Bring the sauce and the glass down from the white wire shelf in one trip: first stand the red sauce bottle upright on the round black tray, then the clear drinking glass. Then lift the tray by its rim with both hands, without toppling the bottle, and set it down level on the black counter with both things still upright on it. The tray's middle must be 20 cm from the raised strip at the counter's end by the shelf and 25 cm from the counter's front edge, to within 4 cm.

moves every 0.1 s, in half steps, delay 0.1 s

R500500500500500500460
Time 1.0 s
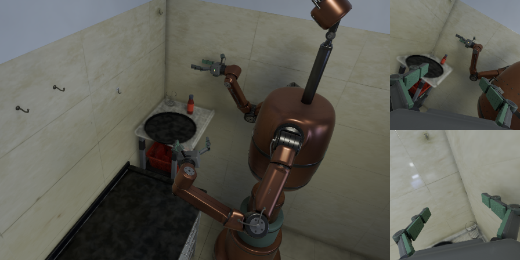C537 R517693688413507549550511586138e620764658 L513718520510507599596473492138e581750426

R502502499496502501460
R502506499491508505460
R504514499481516511460
R504526499468526516460
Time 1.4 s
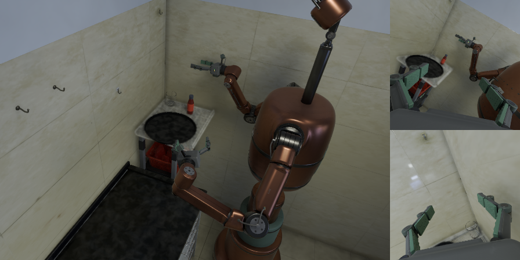C537 R518693688414507551552515584117e619764656 L513718520510507599596473492138e581750426

R503534497457534522460
R505540496449540525462e444520380
R505544496446544528500
R507546495444546529500
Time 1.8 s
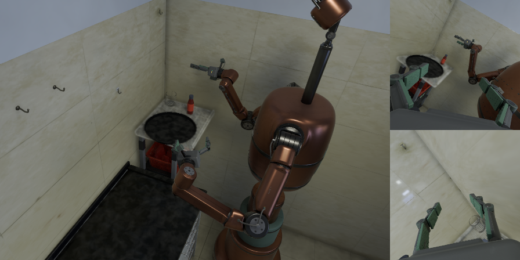C537 R518699687424511564562541567081e612768643 L513718520510507599596473492138e581750426

R507546495444546529500
R507546495444546529500
R507546495444546527500
R507546495444546527500
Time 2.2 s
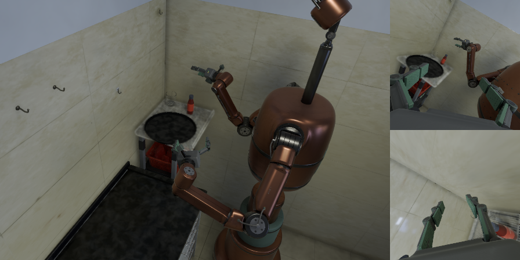C537 R519706687440522577566568532066e603767624 L513718520510507599596473492138e581749426

R506544494444546529500
R507546495444546529500
R506546494444544529500
R506546494442544528500
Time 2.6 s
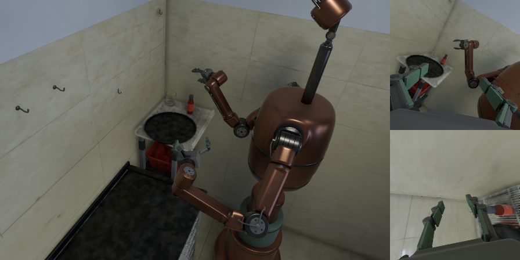C537 R520714686456539581556582491066e594762612 L513718520510507599596473492138e581749426

R506546494442544528500
R508546493442546528500
R506546494444546529500
R506544494444546529500
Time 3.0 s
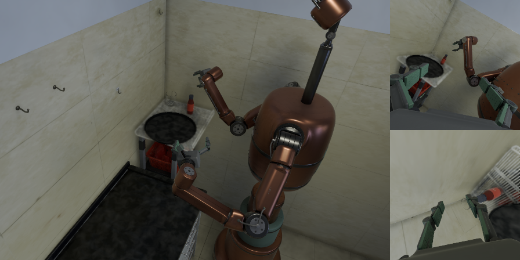C537 R521722685468558575535581452066e586753605 L513718520510507599596473492138e581750426

R506544494444544529500
R505544492444544527500
R505546492444544527500
R505546492444544527500
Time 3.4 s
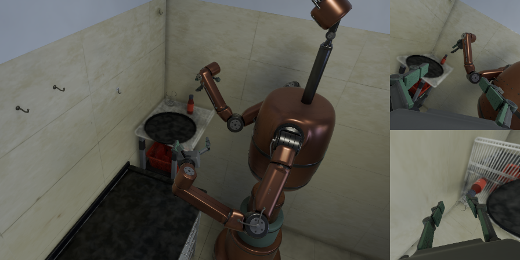C537 R522729684474575561505564423066e580746602 L513718520510507599596473492138e581750426

R505546492444544529500
R505544492444544529500
R504544494444544529500
R504542494444544527500
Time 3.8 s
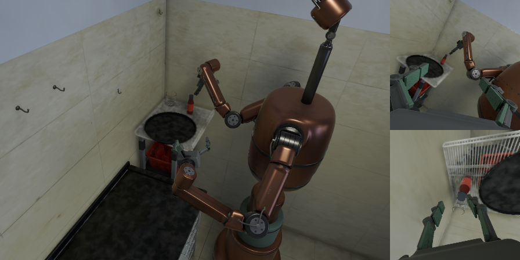C537 R523737682473587541475535410066e576739601 L513718520510507599596473492138e581750426

R504538494451538524500
R504530494461532521500
R502520495473522514500
R501510497484512508500
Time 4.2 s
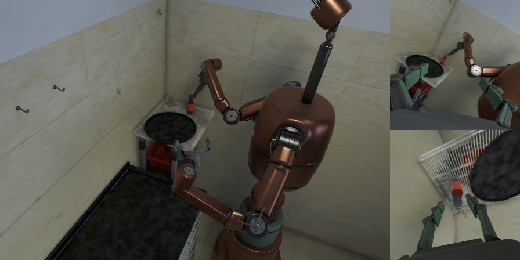C537 R523743681467592523453506412066e573735601 L513718520510507599596473492138e581750426

R500504500
hold
hold
hold
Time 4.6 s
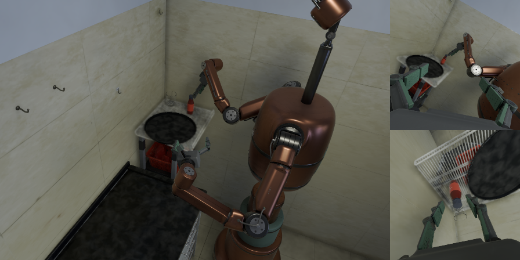C537 R523744681466592520450500414066e573734602 L513718520510507599596473492138e581750426

hold
R498508501
R493520505
R486544507
R477566513
R469588515
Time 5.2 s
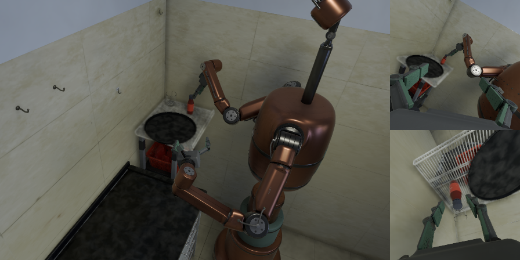C537 R522747682466592520450500414066e573735602 L513718520510507599596473492138e581749426

R466598519
R468592516e515526501
R473578514
R481556511
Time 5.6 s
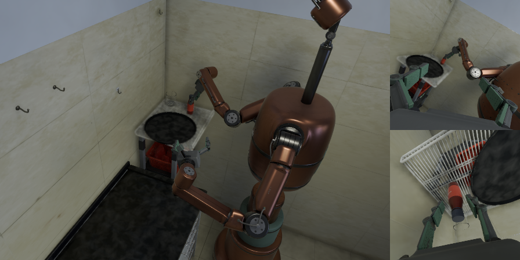C537 R517762684466592520450500414066e576740602 L513718520510507599596473492138e581750426

R488538507500502500472
R493522505
hold
hold
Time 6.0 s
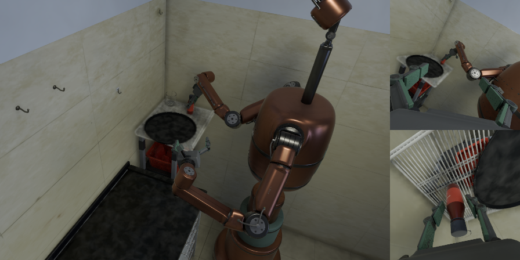C537 R514770686466592520449500414060e577742603 L513718520510507599596473492138e581750426

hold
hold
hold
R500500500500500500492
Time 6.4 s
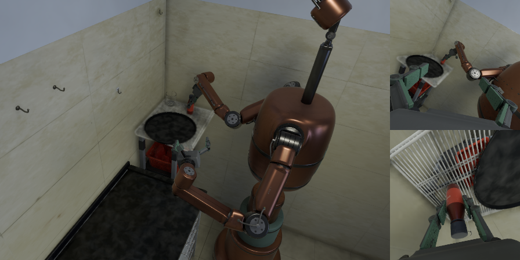C537 R514771686466592520449500414045e577742603 L513718520510507599596473492138e581750426

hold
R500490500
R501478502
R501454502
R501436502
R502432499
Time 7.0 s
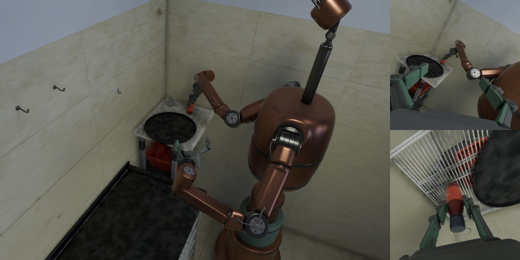C537 R514766686466592520449500414045e577741603 L513718520510507599596473492138e581750426

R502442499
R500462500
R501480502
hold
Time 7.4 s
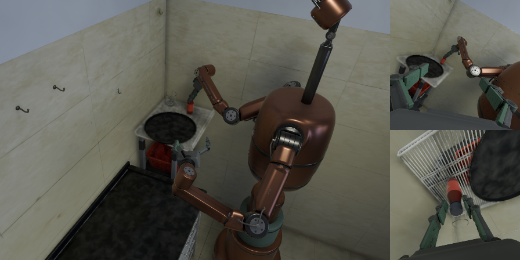C537 R514758686466592520449500414046e574737605 L513718520510507599596473492138e581750426

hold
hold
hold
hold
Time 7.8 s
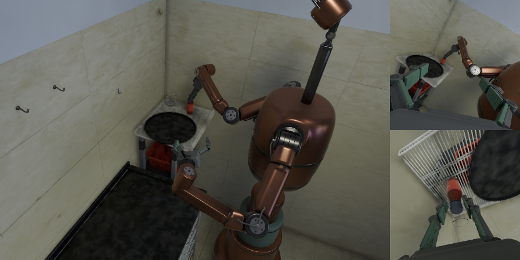C537 R514757686466592520449500414043e574736605 L513718520510507599596473492138e581750426

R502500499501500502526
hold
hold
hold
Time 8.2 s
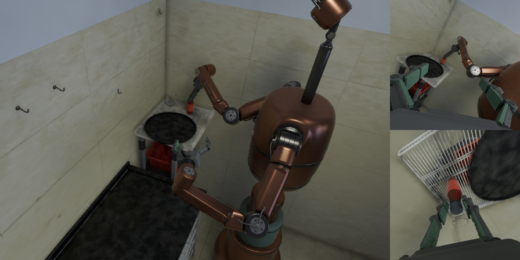C537 R514757686466592520449500414046e574736605 L513718520510507599596473492138e581750426

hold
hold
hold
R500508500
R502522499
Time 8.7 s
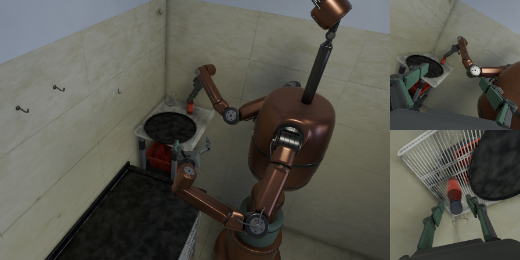C537 R514757686466592520449500414065e574736605 L513718520510507599596473492138e581750426

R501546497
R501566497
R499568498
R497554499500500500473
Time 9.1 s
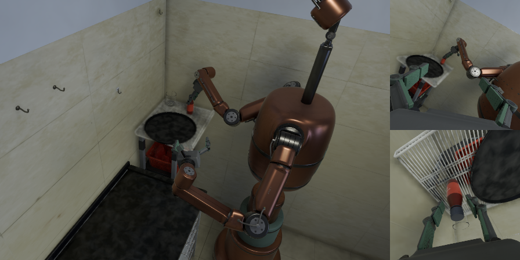C537 R514763686466592520449500414065e576739604 L513718520510507599596473492138e581750426

R496534501
R498518501
R499508503
hold
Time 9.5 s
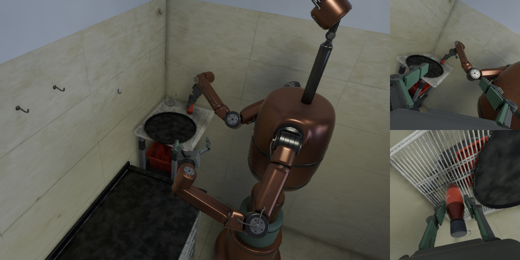C537 R513770686466592520449500414049e578742603 L513718520510507599596473492138e581750426

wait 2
R500502500500500500492
hold
R500494500
R500484500
R501462502
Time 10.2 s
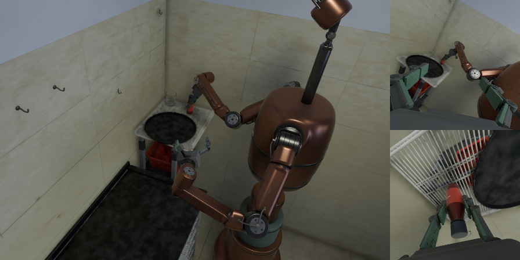C537 R513771686466592520449500414045e578742603 L513718520510507599596473492138e581750426

R501438502e481470505
R501430502
R500434500
R502454499
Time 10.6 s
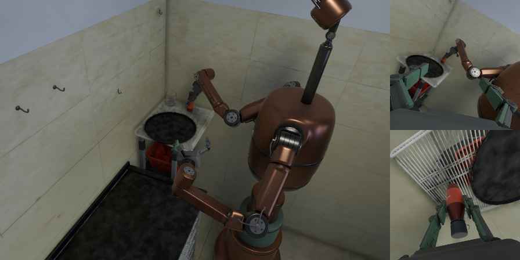C537 R513763686466592520449500414045e575739604 L513718520510507599596473492138e581750426

R502472499
hold
hold
R501498502
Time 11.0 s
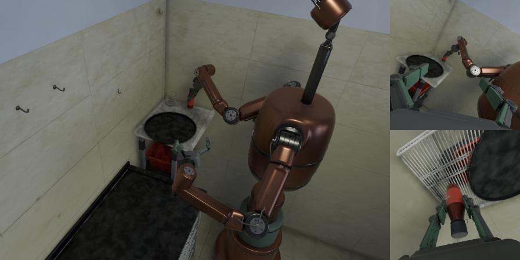C537 R513757686466592520449500414045e574736604 L513718520510507599596473492138e581750426

hold
hold
hold
R489498493500498500500
R475498484500494500500
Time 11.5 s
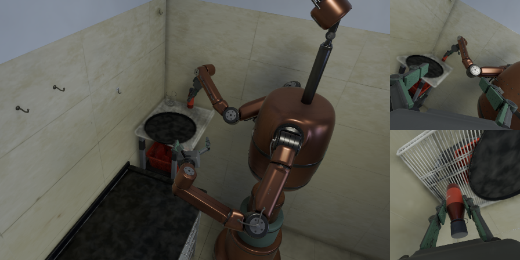C537 R513757686466592520449500414045e574736605 L513718520510507599596473492138e581750426

R445498467500490500500
R420498450500484500500
R399498434500480500500
R389496423501478502500
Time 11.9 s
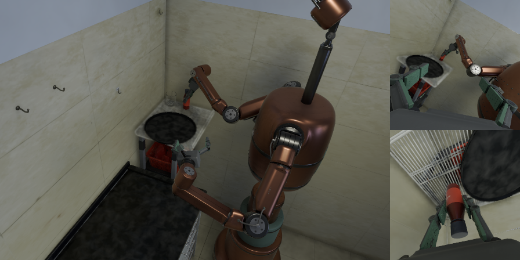C537 R504757680465592518455500411045e573734604 L513718520510507599596473492138e581750426

R392498409501476502500
R402496395501476502500
R420498380499474503500
R435496368499474503500
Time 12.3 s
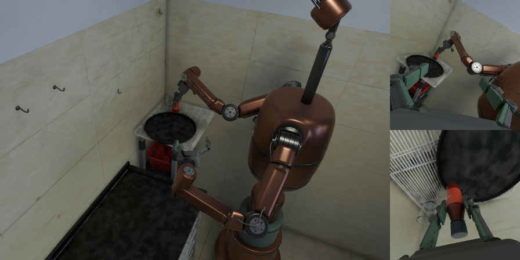C537 R486757666463592514467501406045e570729602 L513718520510507599596473492138e581750426

R450498363499476503500e506498453
R458498360500476500500e512512464
R461502359500478500500e515522477
R465508364498478501500e516528490
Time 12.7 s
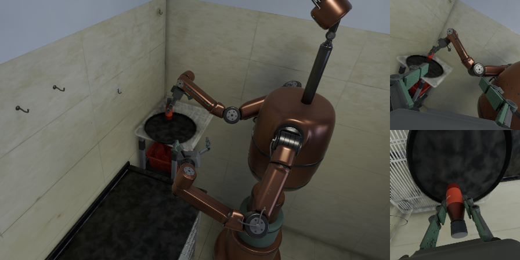C537 R476757643461592508480501402045e571728595 L513718520510507599596473492138e581749426

R471522385498480501500e515532501
R479540412498484501500e515536512
R488554449e518540519
R496558476498494501500e517540524
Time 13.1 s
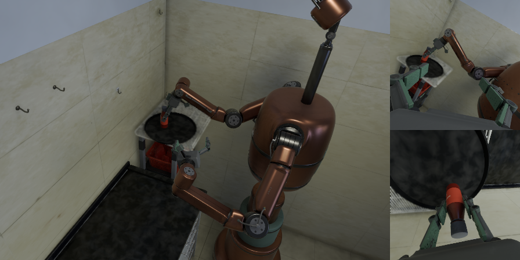C537 R471761624461592505491501400045e573733594 L513718520510507599596473492138e581750426

R501550496e515534524
R503536501e512526521
R503520501e508518516
R503512501500500500533e504512516
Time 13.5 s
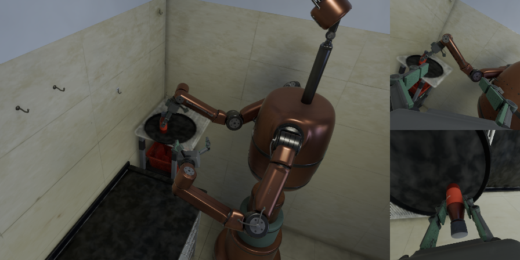C537 R471769623461592503492500400045e576738598 L513718520510507599596473492138e581749426

R501504502
hold
hold
hold
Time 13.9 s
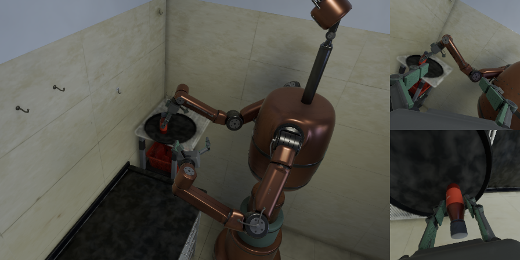C537 R471770623461592503492500400060e577740600 L513718520510507599596473492138e581750426

hold
hold
hold
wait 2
R511492500e505510507
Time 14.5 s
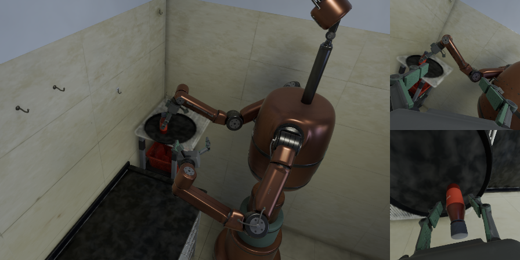C537 R471770623461592503492500400078e577740600 L513718520510507599596473492138e581750426

R525480499e511520513
R551460499e520536520
R572444499498500501522e526540514 L503498501
R579438512498502501500
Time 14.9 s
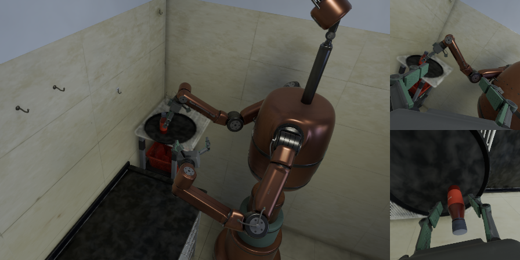C537 R475766623460592504492501400078e578743601 L513718520510507599596473492138e581750426

R574442528501506502500
R551460564501516504500
R529478598505526507500
R511492628504534511500
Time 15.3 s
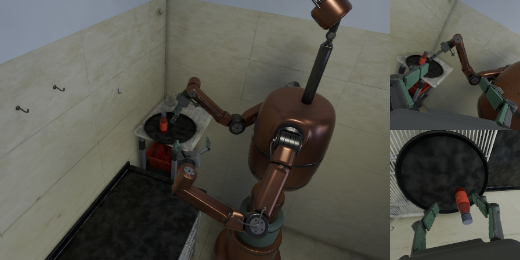C537 R487757628458591506487501401100e582748602 L513718520510507599596473492138e581749426

R499498643507536512500
R494502647507538514500
R492500648507538514500
R494502647507538514500
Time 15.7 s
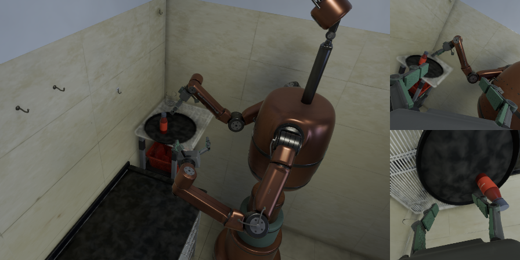C537 R487757651455587518467502406100e583750611 L513718520510507599596473492138e581749426

R495502649507536514500
R495502649507536514500
R493502650508536516500
R493502645507536514500
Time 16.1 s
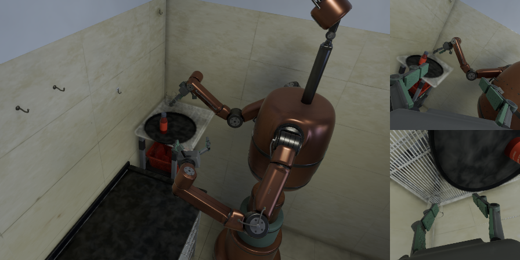C537 R486757676453583531448502415100e583749620 L513718520510507599596473492138e581749426

R493502639507536514500
R496502617507530512500
R496502589506524511500
R498500554
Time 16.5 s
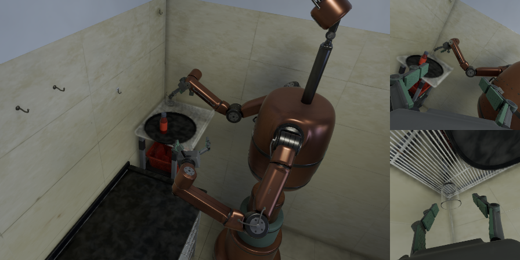C537 R485758698455578543432501427100e583746630 L513718520510507599596473492138e581749426

R500500528
R500500511501502502500
hold
hold
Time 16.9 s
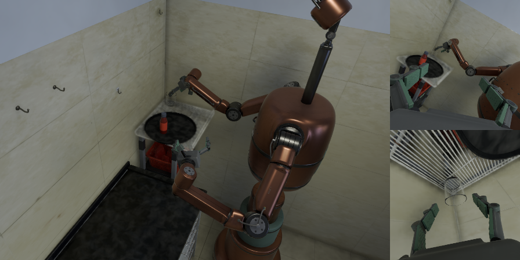C537 R485758703455577546429500430100e583745632 L513718520510507599596473492138e581749426

hold
R497508503
R491518510
R478536523
R467550533
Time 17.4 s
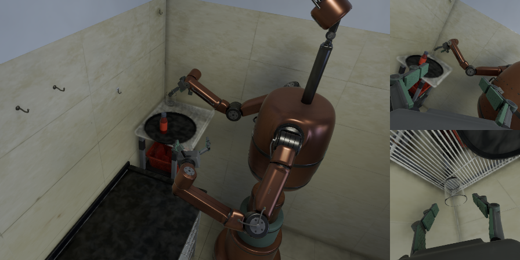C537 R484759704455577546429500430100e583745633 L513718520510507599596473492138e581749426

R465558538
R466556536
R474544527
R482532519501500502468
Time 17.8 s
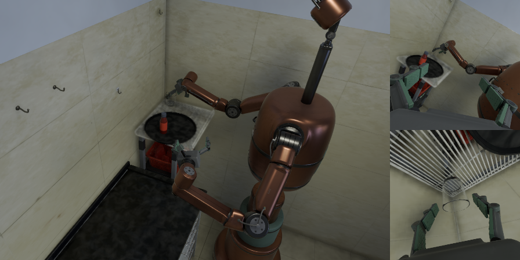C537 R479768709455577546429500430100e582741636 L513718520510507599596473492138e581749426

R489516510
R494508506
hold
R501502502
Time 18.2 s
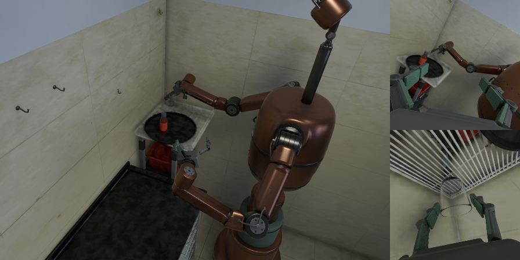C537 R476772712455577546429500430083e581739638 L513718520510507599596473492138e581749426

hold
hold
hold
R500500500
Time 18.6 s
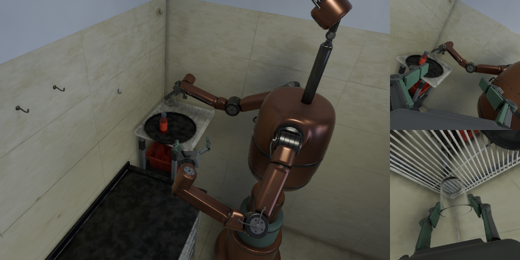C537 R476772712455577546429500430077e581739638 L513718520510507599596473492138e581749426

R500492500
R500478500
R500454500
R500430500
R502426499
R502436499
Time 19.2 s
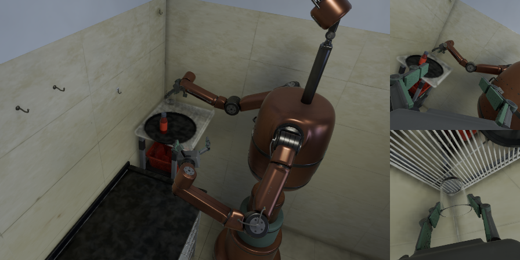C537 R476767712455577546429500430077e580738638 L513718520510507599596473492138e581749426

R503458501
R501478502
hold
hold
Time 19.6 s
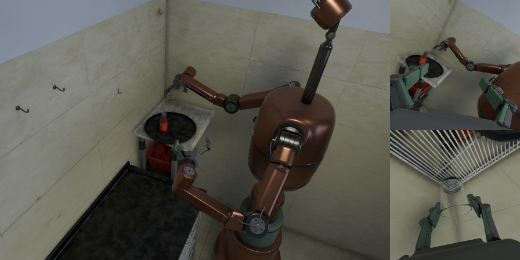C537 R476759712455577546429500430077e579735639 L513718520510507599596473492138e581749426

hold
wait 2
R504498488500498500500
R508498474500494500500
R512498445500486500500
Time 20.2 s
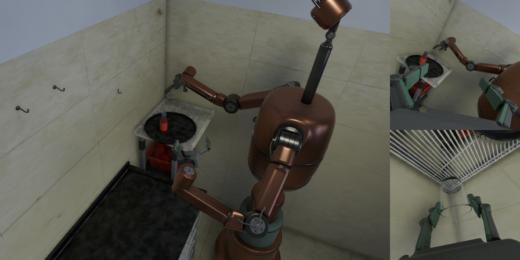C537 R476759712455577546429500430077e578735639 L513718520510507599596473492138e581749426

R517498419500480500500 L500500500500500500460
R523498394500474500500 L498502505498498501460
R528498379500470500500 L495506508496498499460
R529498370500468500500 L486512520491496499460
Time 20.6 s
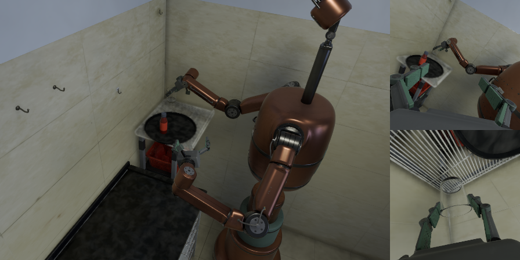C537 R478759700450576541436500423077e582743633 L513718520510507599596473492134e581749426

R530498368500468500500 L477520532489492498460
R528498366499466498500 L468528546484488497460
R528498366499466498500 L459538556478486497460
R530498366499466498500 L452542562475484496460
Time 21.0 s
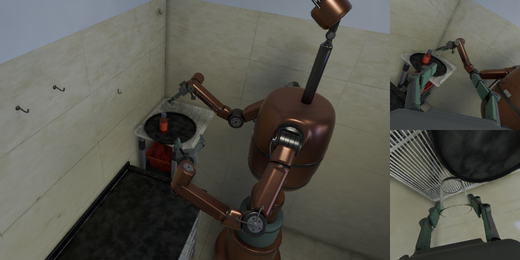C537 R483758679443576531451500413077e587753622 L510722525506513599596472497099e578748426

R530500366500468500500 L448544568473484497460
R529506370500468500500 L446546569473482495460
R526514380500470500500 L446546569471482496464
R520528408499476498500 L446546569471482496500
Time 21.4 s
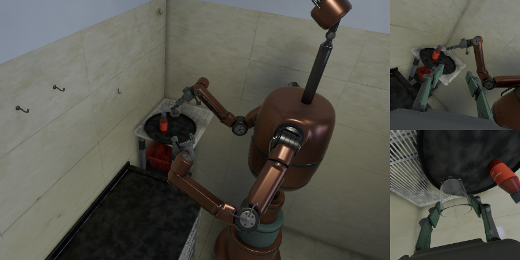C537 R487759657439576521468500405077e592760612 L501729536499527596595470510063e570743428

R513540436497482499500e532528484 L447546570471482498500
R507550468e533530509 L449544570473482497500
R503554486e533528516 L450542567473482497500
R502546495500498500500 L457538556478484497500
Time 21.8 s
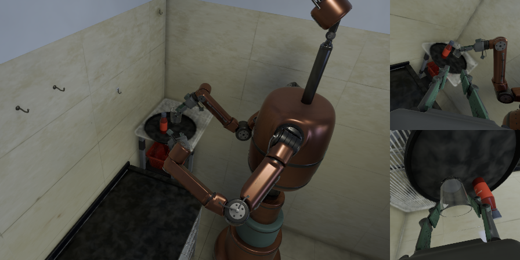C537 R489764644437577513479500402077e597765607 L493737548491542590593471523036e559737432

R502532499 L463530545480486499500
R501518497 L474524533487490498500
R502510499500500500524 L483514523491494499500
L492508514493496498500
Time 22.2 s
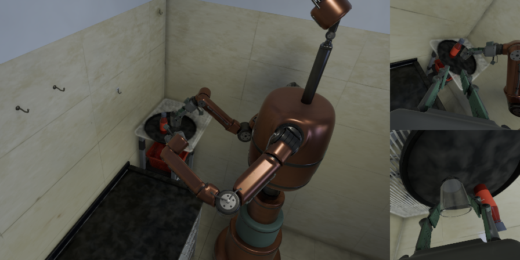C537 R489771643437577513480500402077e601767609 L486742556484552584590473534036e551732437

L498502505
hold
L502500499500500500500
hold
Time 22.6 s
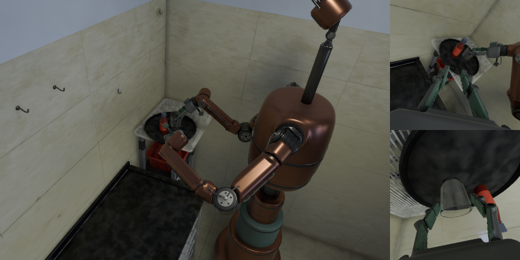C537 R490772644437577513480500402097e601768609 L485743558483555582589473536036e549730438

hold
hold
hold
R506486500 L498502505498498501500
R512470498 L493506509496498499500
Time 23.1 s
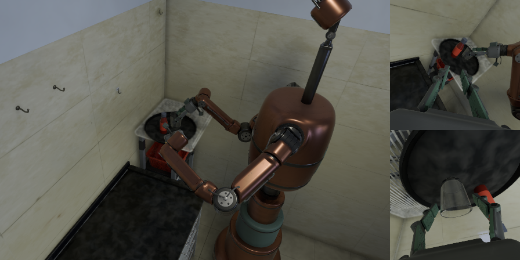C537 R490772644437577513480500402101e601768609 L485743558483555582589473536036e549731438

R522442496 L484512521493496498500
R533422498500500500460 L477520530489492498500
R538418505499502498460 L467528544484490497500
R540430515499506496460 L460534553478486497500
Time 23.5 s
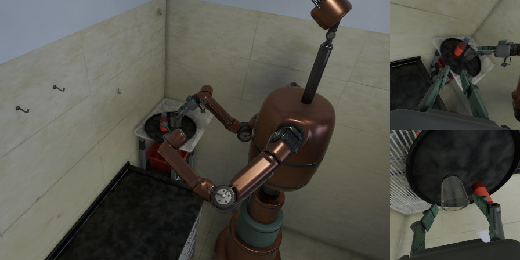C537 R493764643437576513480500402101e600766608 L483745560482557580589474539036e546730441

R535450526495514491460 L454540561475484496500
R531470533493524486460 L449542565473484497500
R530484542491534480460 L450544567473484497500
R533494550490540478464 L448542568473484497500
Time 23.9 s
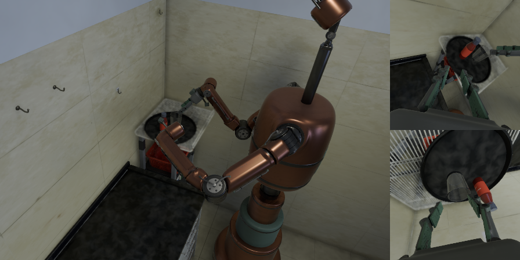C537 R499754646441579515474499404071e596763610 L476752570477568570585478549036e537726452

R535498555489542476500 L450544567473482497500
R536504559489542476500 L450542567473482497500
R533510554489542476500 L450544567471482498500
R530516549489540476500 L450544567471482498500
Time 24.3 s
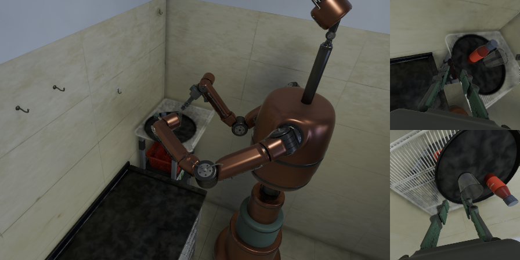C537 R504754655456587522452498412036e590758612 L467759581473578557579484559036e528722469

R525522540491534480500 L449544565473482497500
R521530533493526486500 L451542565473484497500
R517550528497516491500 L455538559475486496500
R515570524 L463532552478488497500
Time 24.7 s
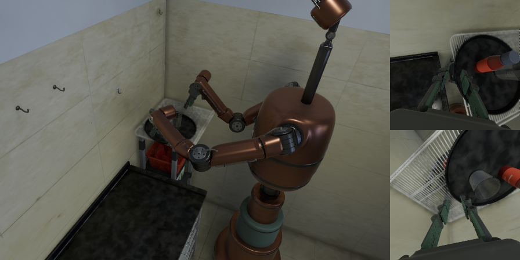C537 R509757662471593524435499424036e586754614 L459767593470586541573492568036e523717491

R512578517 L472524540485490499500
R507570508 L481518528489492500500
R503548501 L488510515
L494504506496496501500
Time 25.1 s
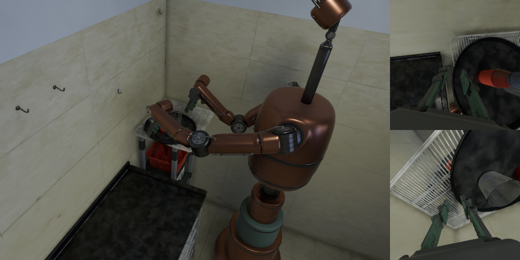C537 R511769665474593524432500426036e591758614 L453772600470590530568499573036e523713508

R499508498
L501500502
hold
hold
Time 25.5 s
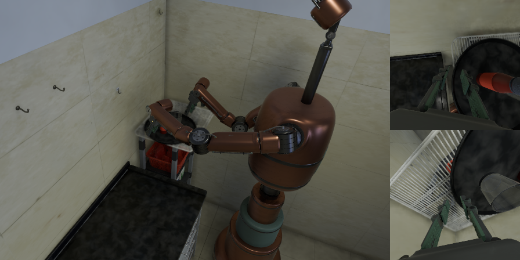C537 R511772665474593524433500426036e592759614 L453772601469591528567500574036e523712511

hold
R503510501 L500510500
R503522501 L501522502
R503538503 L503538503
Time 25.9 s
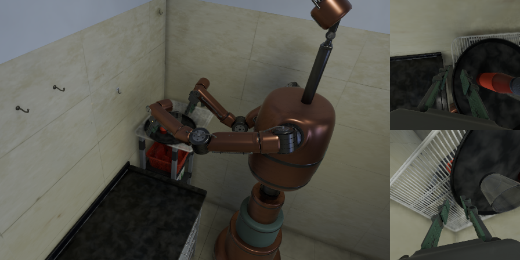C537 R511773665474593524433500426036e592760614 L453773601469591528567500574036e523712511

R501548504 L503546503
R501544504 L503544501
R501534502500500500464 L501534502500500500464
R503520501 L501520502
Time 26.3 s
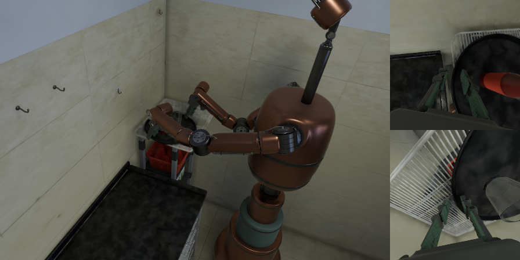C537 R511780666474593524432500426036e595762613 L453780602469591528567500574036e524715512

R500510500 L502512499
R500504500
hold
L500500500
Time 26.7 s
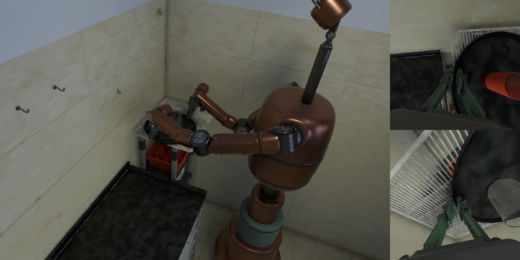C537 R511782666474593524433500426009e596763613 L453782602469591528567500574008e525716513

hold
hold
R503498501500500500500 L500498500
R503492501 L500490500
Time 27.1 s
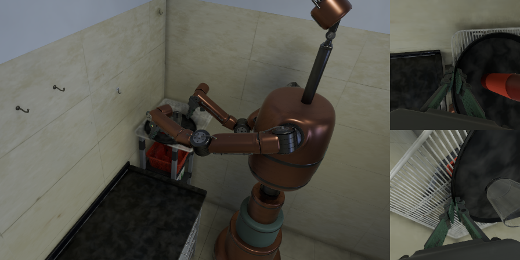C537 R511782666474593524433500426006e596763613 L453782602469591528566499575007e525716513

R503480501 L500480500
R501458502 L502458499
R501438502 L501438497
R501434502 L501434497
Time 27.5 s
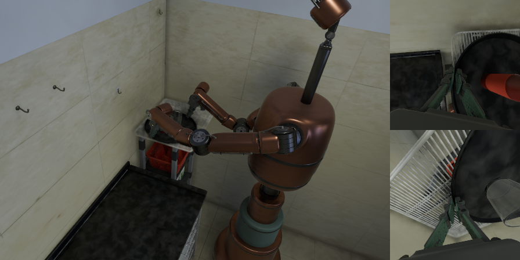C537 R511780666473594523433499426006e595763613 L453779602469591528566499575007e524715513

R503442501 L501444497
R503460501 L501464497
R501476502
L501488497
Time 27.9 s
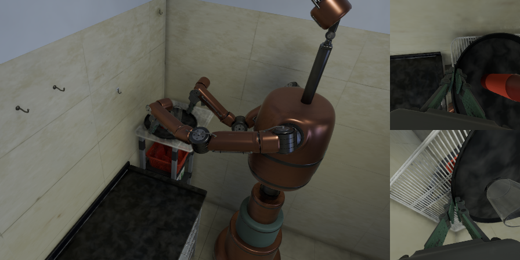C537 R511772666473594523433499426006e592759614 L453771602469591528566499575007e523711512

hold
L501494497
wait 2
Re504504518
Re513510546
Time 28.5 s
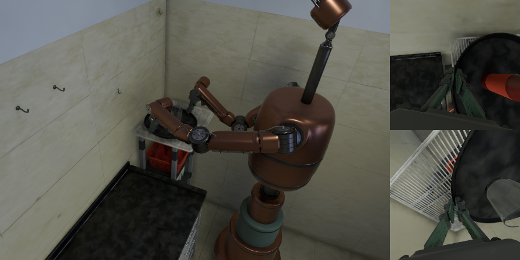C537 R511771666473594523433499426006e591759614 L453771602469591528566499575007e523711512

Re522512573
Re528510588 L502496499499504503500
Re530504595
R503494501e529498598
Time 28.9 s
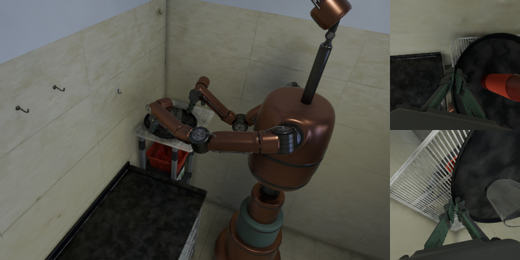C537 R511771666473594523433499426006e595761624 L453771602469591529566499575007e523711512

Re528492600
Re527486599
Re526478599
Re526470599
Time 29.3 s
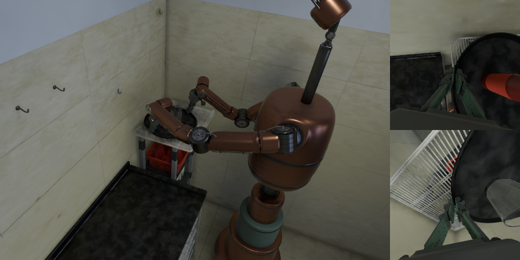C537 R511771666473593524433499426006e600760639 L453771602469591529566499575007e523711512

Re524460600
Re523452598
Re522444596
Re519438593
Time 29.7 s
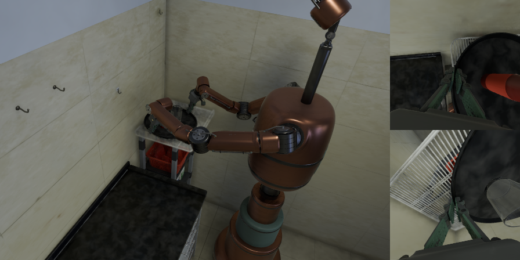C537 R511771666473593524433499426006e604755655 L453771602469591529566499575007e523711512

Re518430591
Re514422586
R501496504 L503498501500500500500
R504502501500500500500
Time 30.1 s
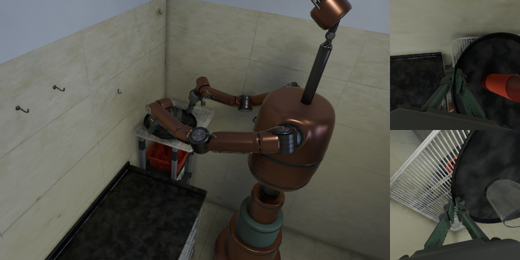C537 R510771665473593523433499426006e607749665 L452771602469591529566499575007e523711512

hold
hold
R503496501 L503494501
R503496501
R500496494 L502494493
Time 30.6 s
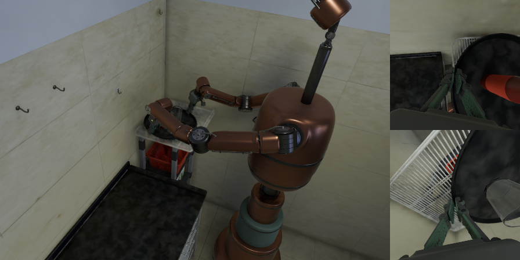C537 R511771665473593523433499426006e607749665 L452771602469591528565499576007e523711512

R496496484 L498494482
R490494461 L490494461
R481494437 L481494437
R470492407 L470496407
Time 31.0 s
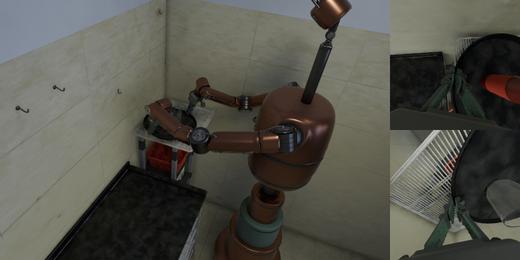C537 R510772662473594523433499426006e606750663 L451771599469591528565499576007e523711510

R463492386 L463492386
R460492372 L460492372
R458494366 L456492367
R456494363e437484421 L456494363
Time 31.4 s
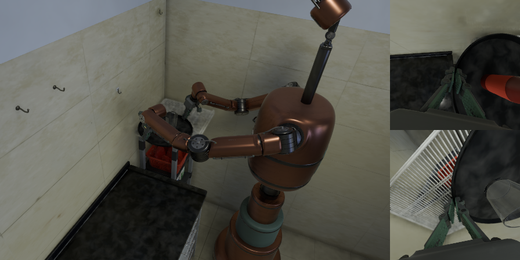C537 R503771644473593523433499426006e598750654 L444771580469591528565498576007e522712498

R456494363e438478418 L454492363
R458494362e441474415 L456494361499504503500
R458494362e443472408 L454492363
R456494363500500500500e446468405 L454494361
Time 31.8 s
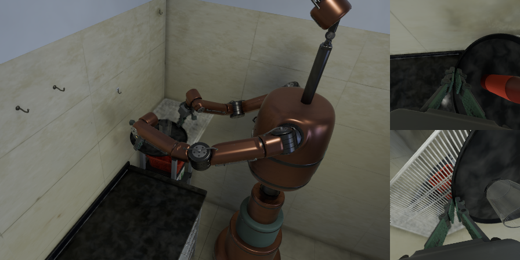C537 R495771621473593523433499426006e587747641 L436770558470591528565498576006e522712484

R456494363e447464402 L454494361
R456494363e450458399 L454492361
R459494364e453452396 L456494363
R461494363e459446394 L456494363
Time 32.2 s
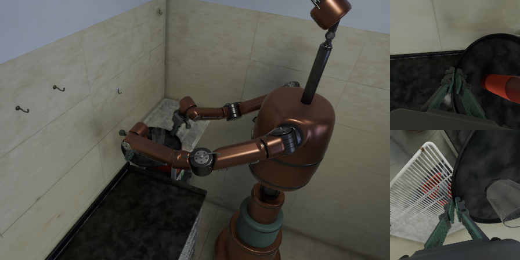C537 R487771598473594523432499426006e578742625 L428770535470591529566498575006e524711475

R463498362 L460498361
R473510363 L471510362
R489526366 L487524364
R517546377 L512546374
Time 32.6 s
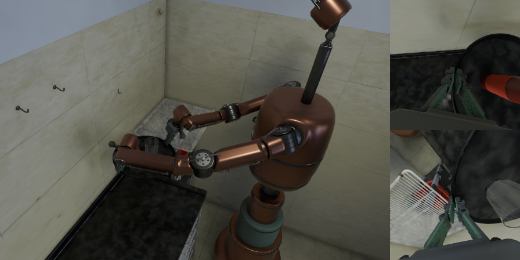C537 R480772575473593523432499426006e572733606 L421771513470591529566498575006e524709470

R542564393e517514441 L537562391
R565580417e525540476 L560576412
R579588442e531558497 L574584435
R580584462e536564506 L577580455
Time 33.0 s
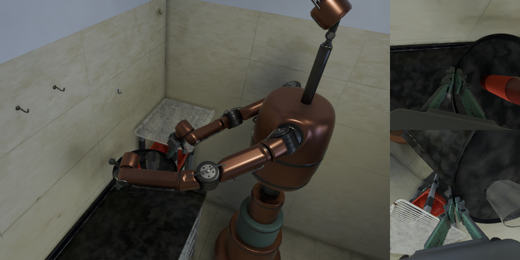C537 R486783557472593523433498426006e574734595 L426782495469591529565498576006e530715458

R574574475e536560506 L569568468
R557554486 L554548478
R542538493 L538532486
L521516494
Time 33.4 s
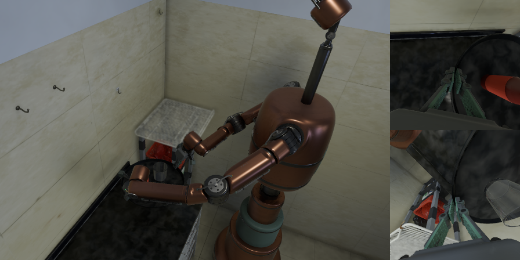C537 R496794551472593523433498426006e580744595 L437794489469591528565498576006e539722446

hold
R507502508
hold
hold
hold
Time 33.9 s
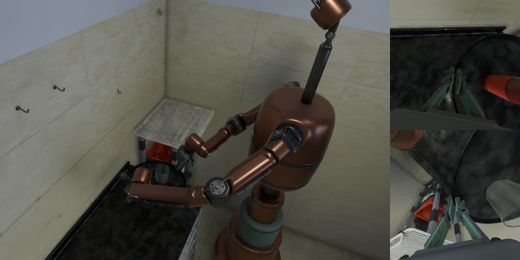C537 R498796551472593523433498426006e581746596 L439796489470591528566498575006e541723444

R505502507 L500496500
R503512508e498510501 L500506500e501512497
R503526508e498526501 L500522500e501524496
R505544507e498542501 L500540500e499536496
R503558508e500552500 L500556500e499544496
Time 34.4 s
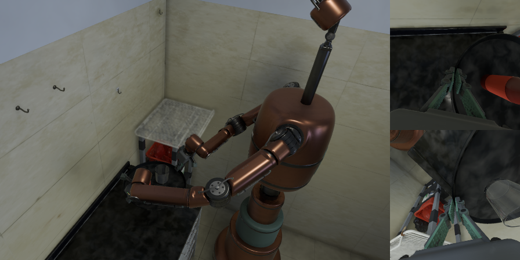C537 R498798551472593523433498426006e581748596 L439798488470591529566498575006e541725444

R503562508e500554500 L498558501e499546496
R505558507e498554501 L500554500e499546496
R505552507e498552501 L500548500e498544494
R505550507e496552501 L500544500e498544494
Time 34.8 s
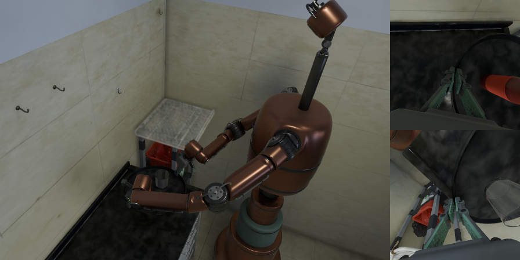C537 R498808551473593523433498426006e582757596 L439808489470591529566498575006e541733444

R505550507e496552501 L498544501e498544494
R503550508e496554501 L499546503e498544494
R503552509e496554501 L501548502e498546494
R503550509e496554501 L500544500e499544492
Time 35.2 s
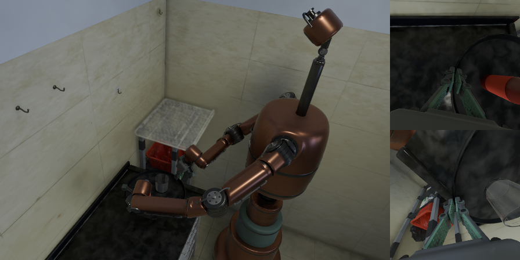C537 R498817551472593523433498426006e581766596 L439817488470591529566498575006e540740443

R505546507e494552502 L500540500e499542492
R505536507e492550503 L500530500e498536488
Re492534503 L500516500e499522492
Le498508494
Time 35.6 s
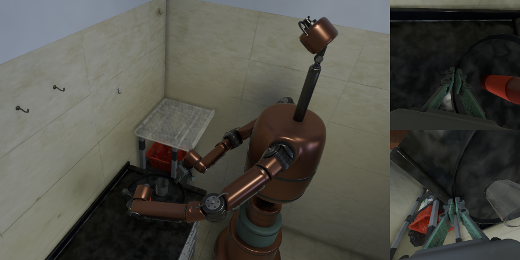C537 R498825551472593523433498426006e581775596 L439825489470591529566498575006e540748442

hold
hold
hold
hold
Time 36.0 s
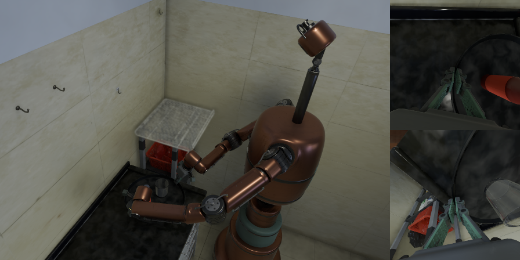C537 R498826551472593523433498426006e580777596 L439826489470591529566498575006e540749442

R505508507 L500504500
R505516509 L500512500
R507534508 L503528501
R508548510 L503544501
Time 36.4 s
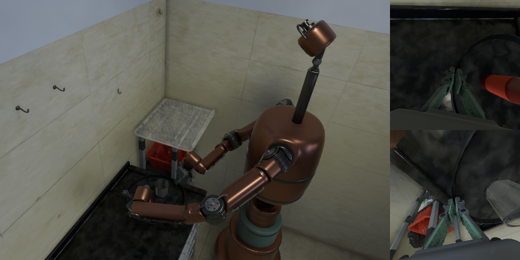C537 R498827551472593523433498426006e581777596 L439827489470591529566498575006e540749442

R510562509 L503560501
R510568509 L504566501
R510562509 L504556501
R508548510 L502544499
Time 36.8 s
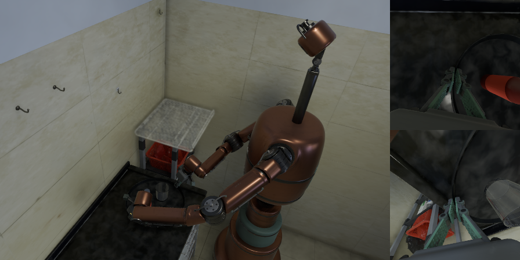C537 R499836551472593523433498426006e583780596 L439836489470591529566498575006e540754444

R508534510 L500530500
R507526508 L500522500
R507522508 L499516498
R505518509 L499512498
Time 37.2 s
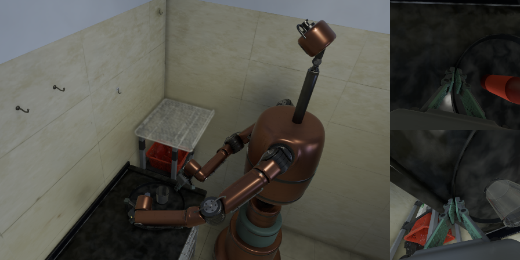C537 R499843551472593523433498426006e585782595 L440843489470591529566498575006e540758447

R505512509
L499502498
hold
hold
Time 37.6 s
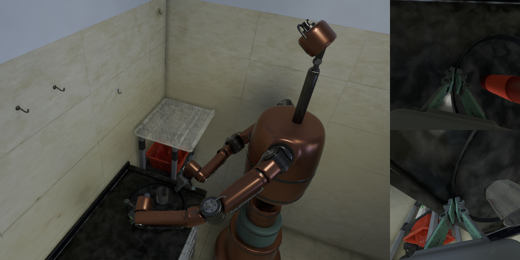C537 R499844551472593522433498426005e585782595 L440844489470591529566498575006e540759448

R505510509503500497518 L497504499499502503517
L497502499
hold
R502506506 L501502502
R503492503 L503490503
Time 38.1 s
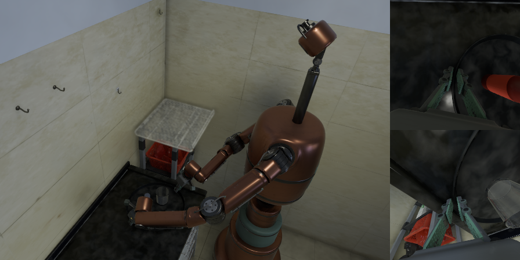C537 R500845552473593523433499426019e585782594 L439844488469591529566499575018e540759448

R506476500 L506476500
R509454495e491494512 L509452495
R513434489500500500536 L512430487500500500536
R527414482 L519412470
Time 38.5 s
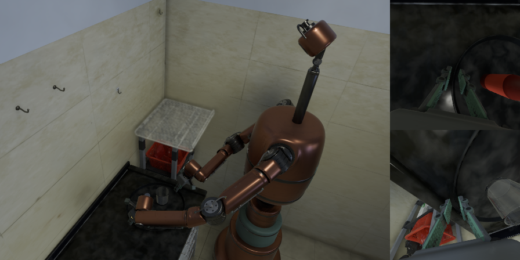C537 R500842552473593523433499426024e585782595 L440841488469591528566499575023e540757445

R543404472e488488509 L527402452
R557402462e478476516 L534402436
R561404458e463460522 L535404428
R560414459e459450521 L534414430
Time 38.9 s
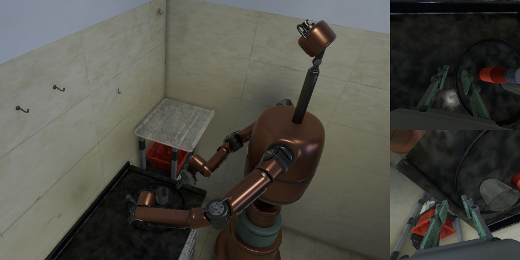C537 R506827547473593523433499426047e583780597 L444826481468591528566500575045e545748435

R555426463e459446517 L531424438
R544444473e468454512 L523442453
R532460482e477466506 L516460469
Re486480503 L509480484
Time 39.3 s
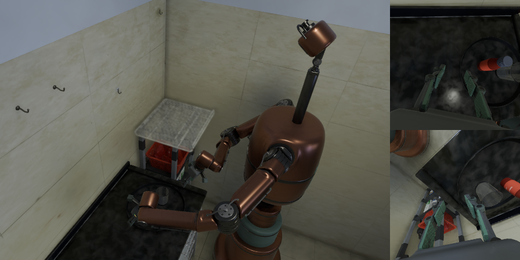C537 R515814541472593523433499426060e576772601 L448813470469591528566500575059e551739426

L504490492
R502496499
hold
hold
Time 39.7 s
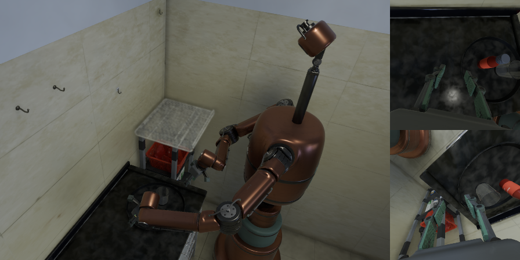C537 R517812540473593524433500426060e575770601 L449811468469591528566499575059e552737424

hold
hold
hold
hold
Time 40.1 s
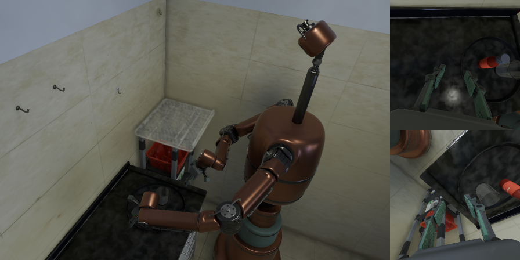C537 R517812539473593524433500426060e575770601 L449811468469591528566499575059e552737424

hold
hold
hold
hold
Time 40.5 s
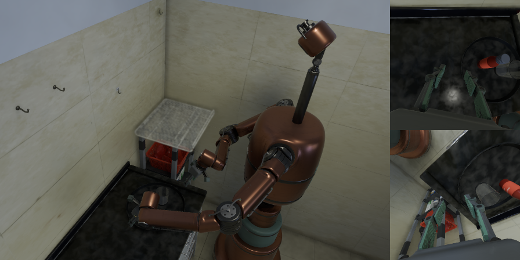C537 R517812539473593524433500426060e575770601 L449811468469591528566499575059e552737424

done
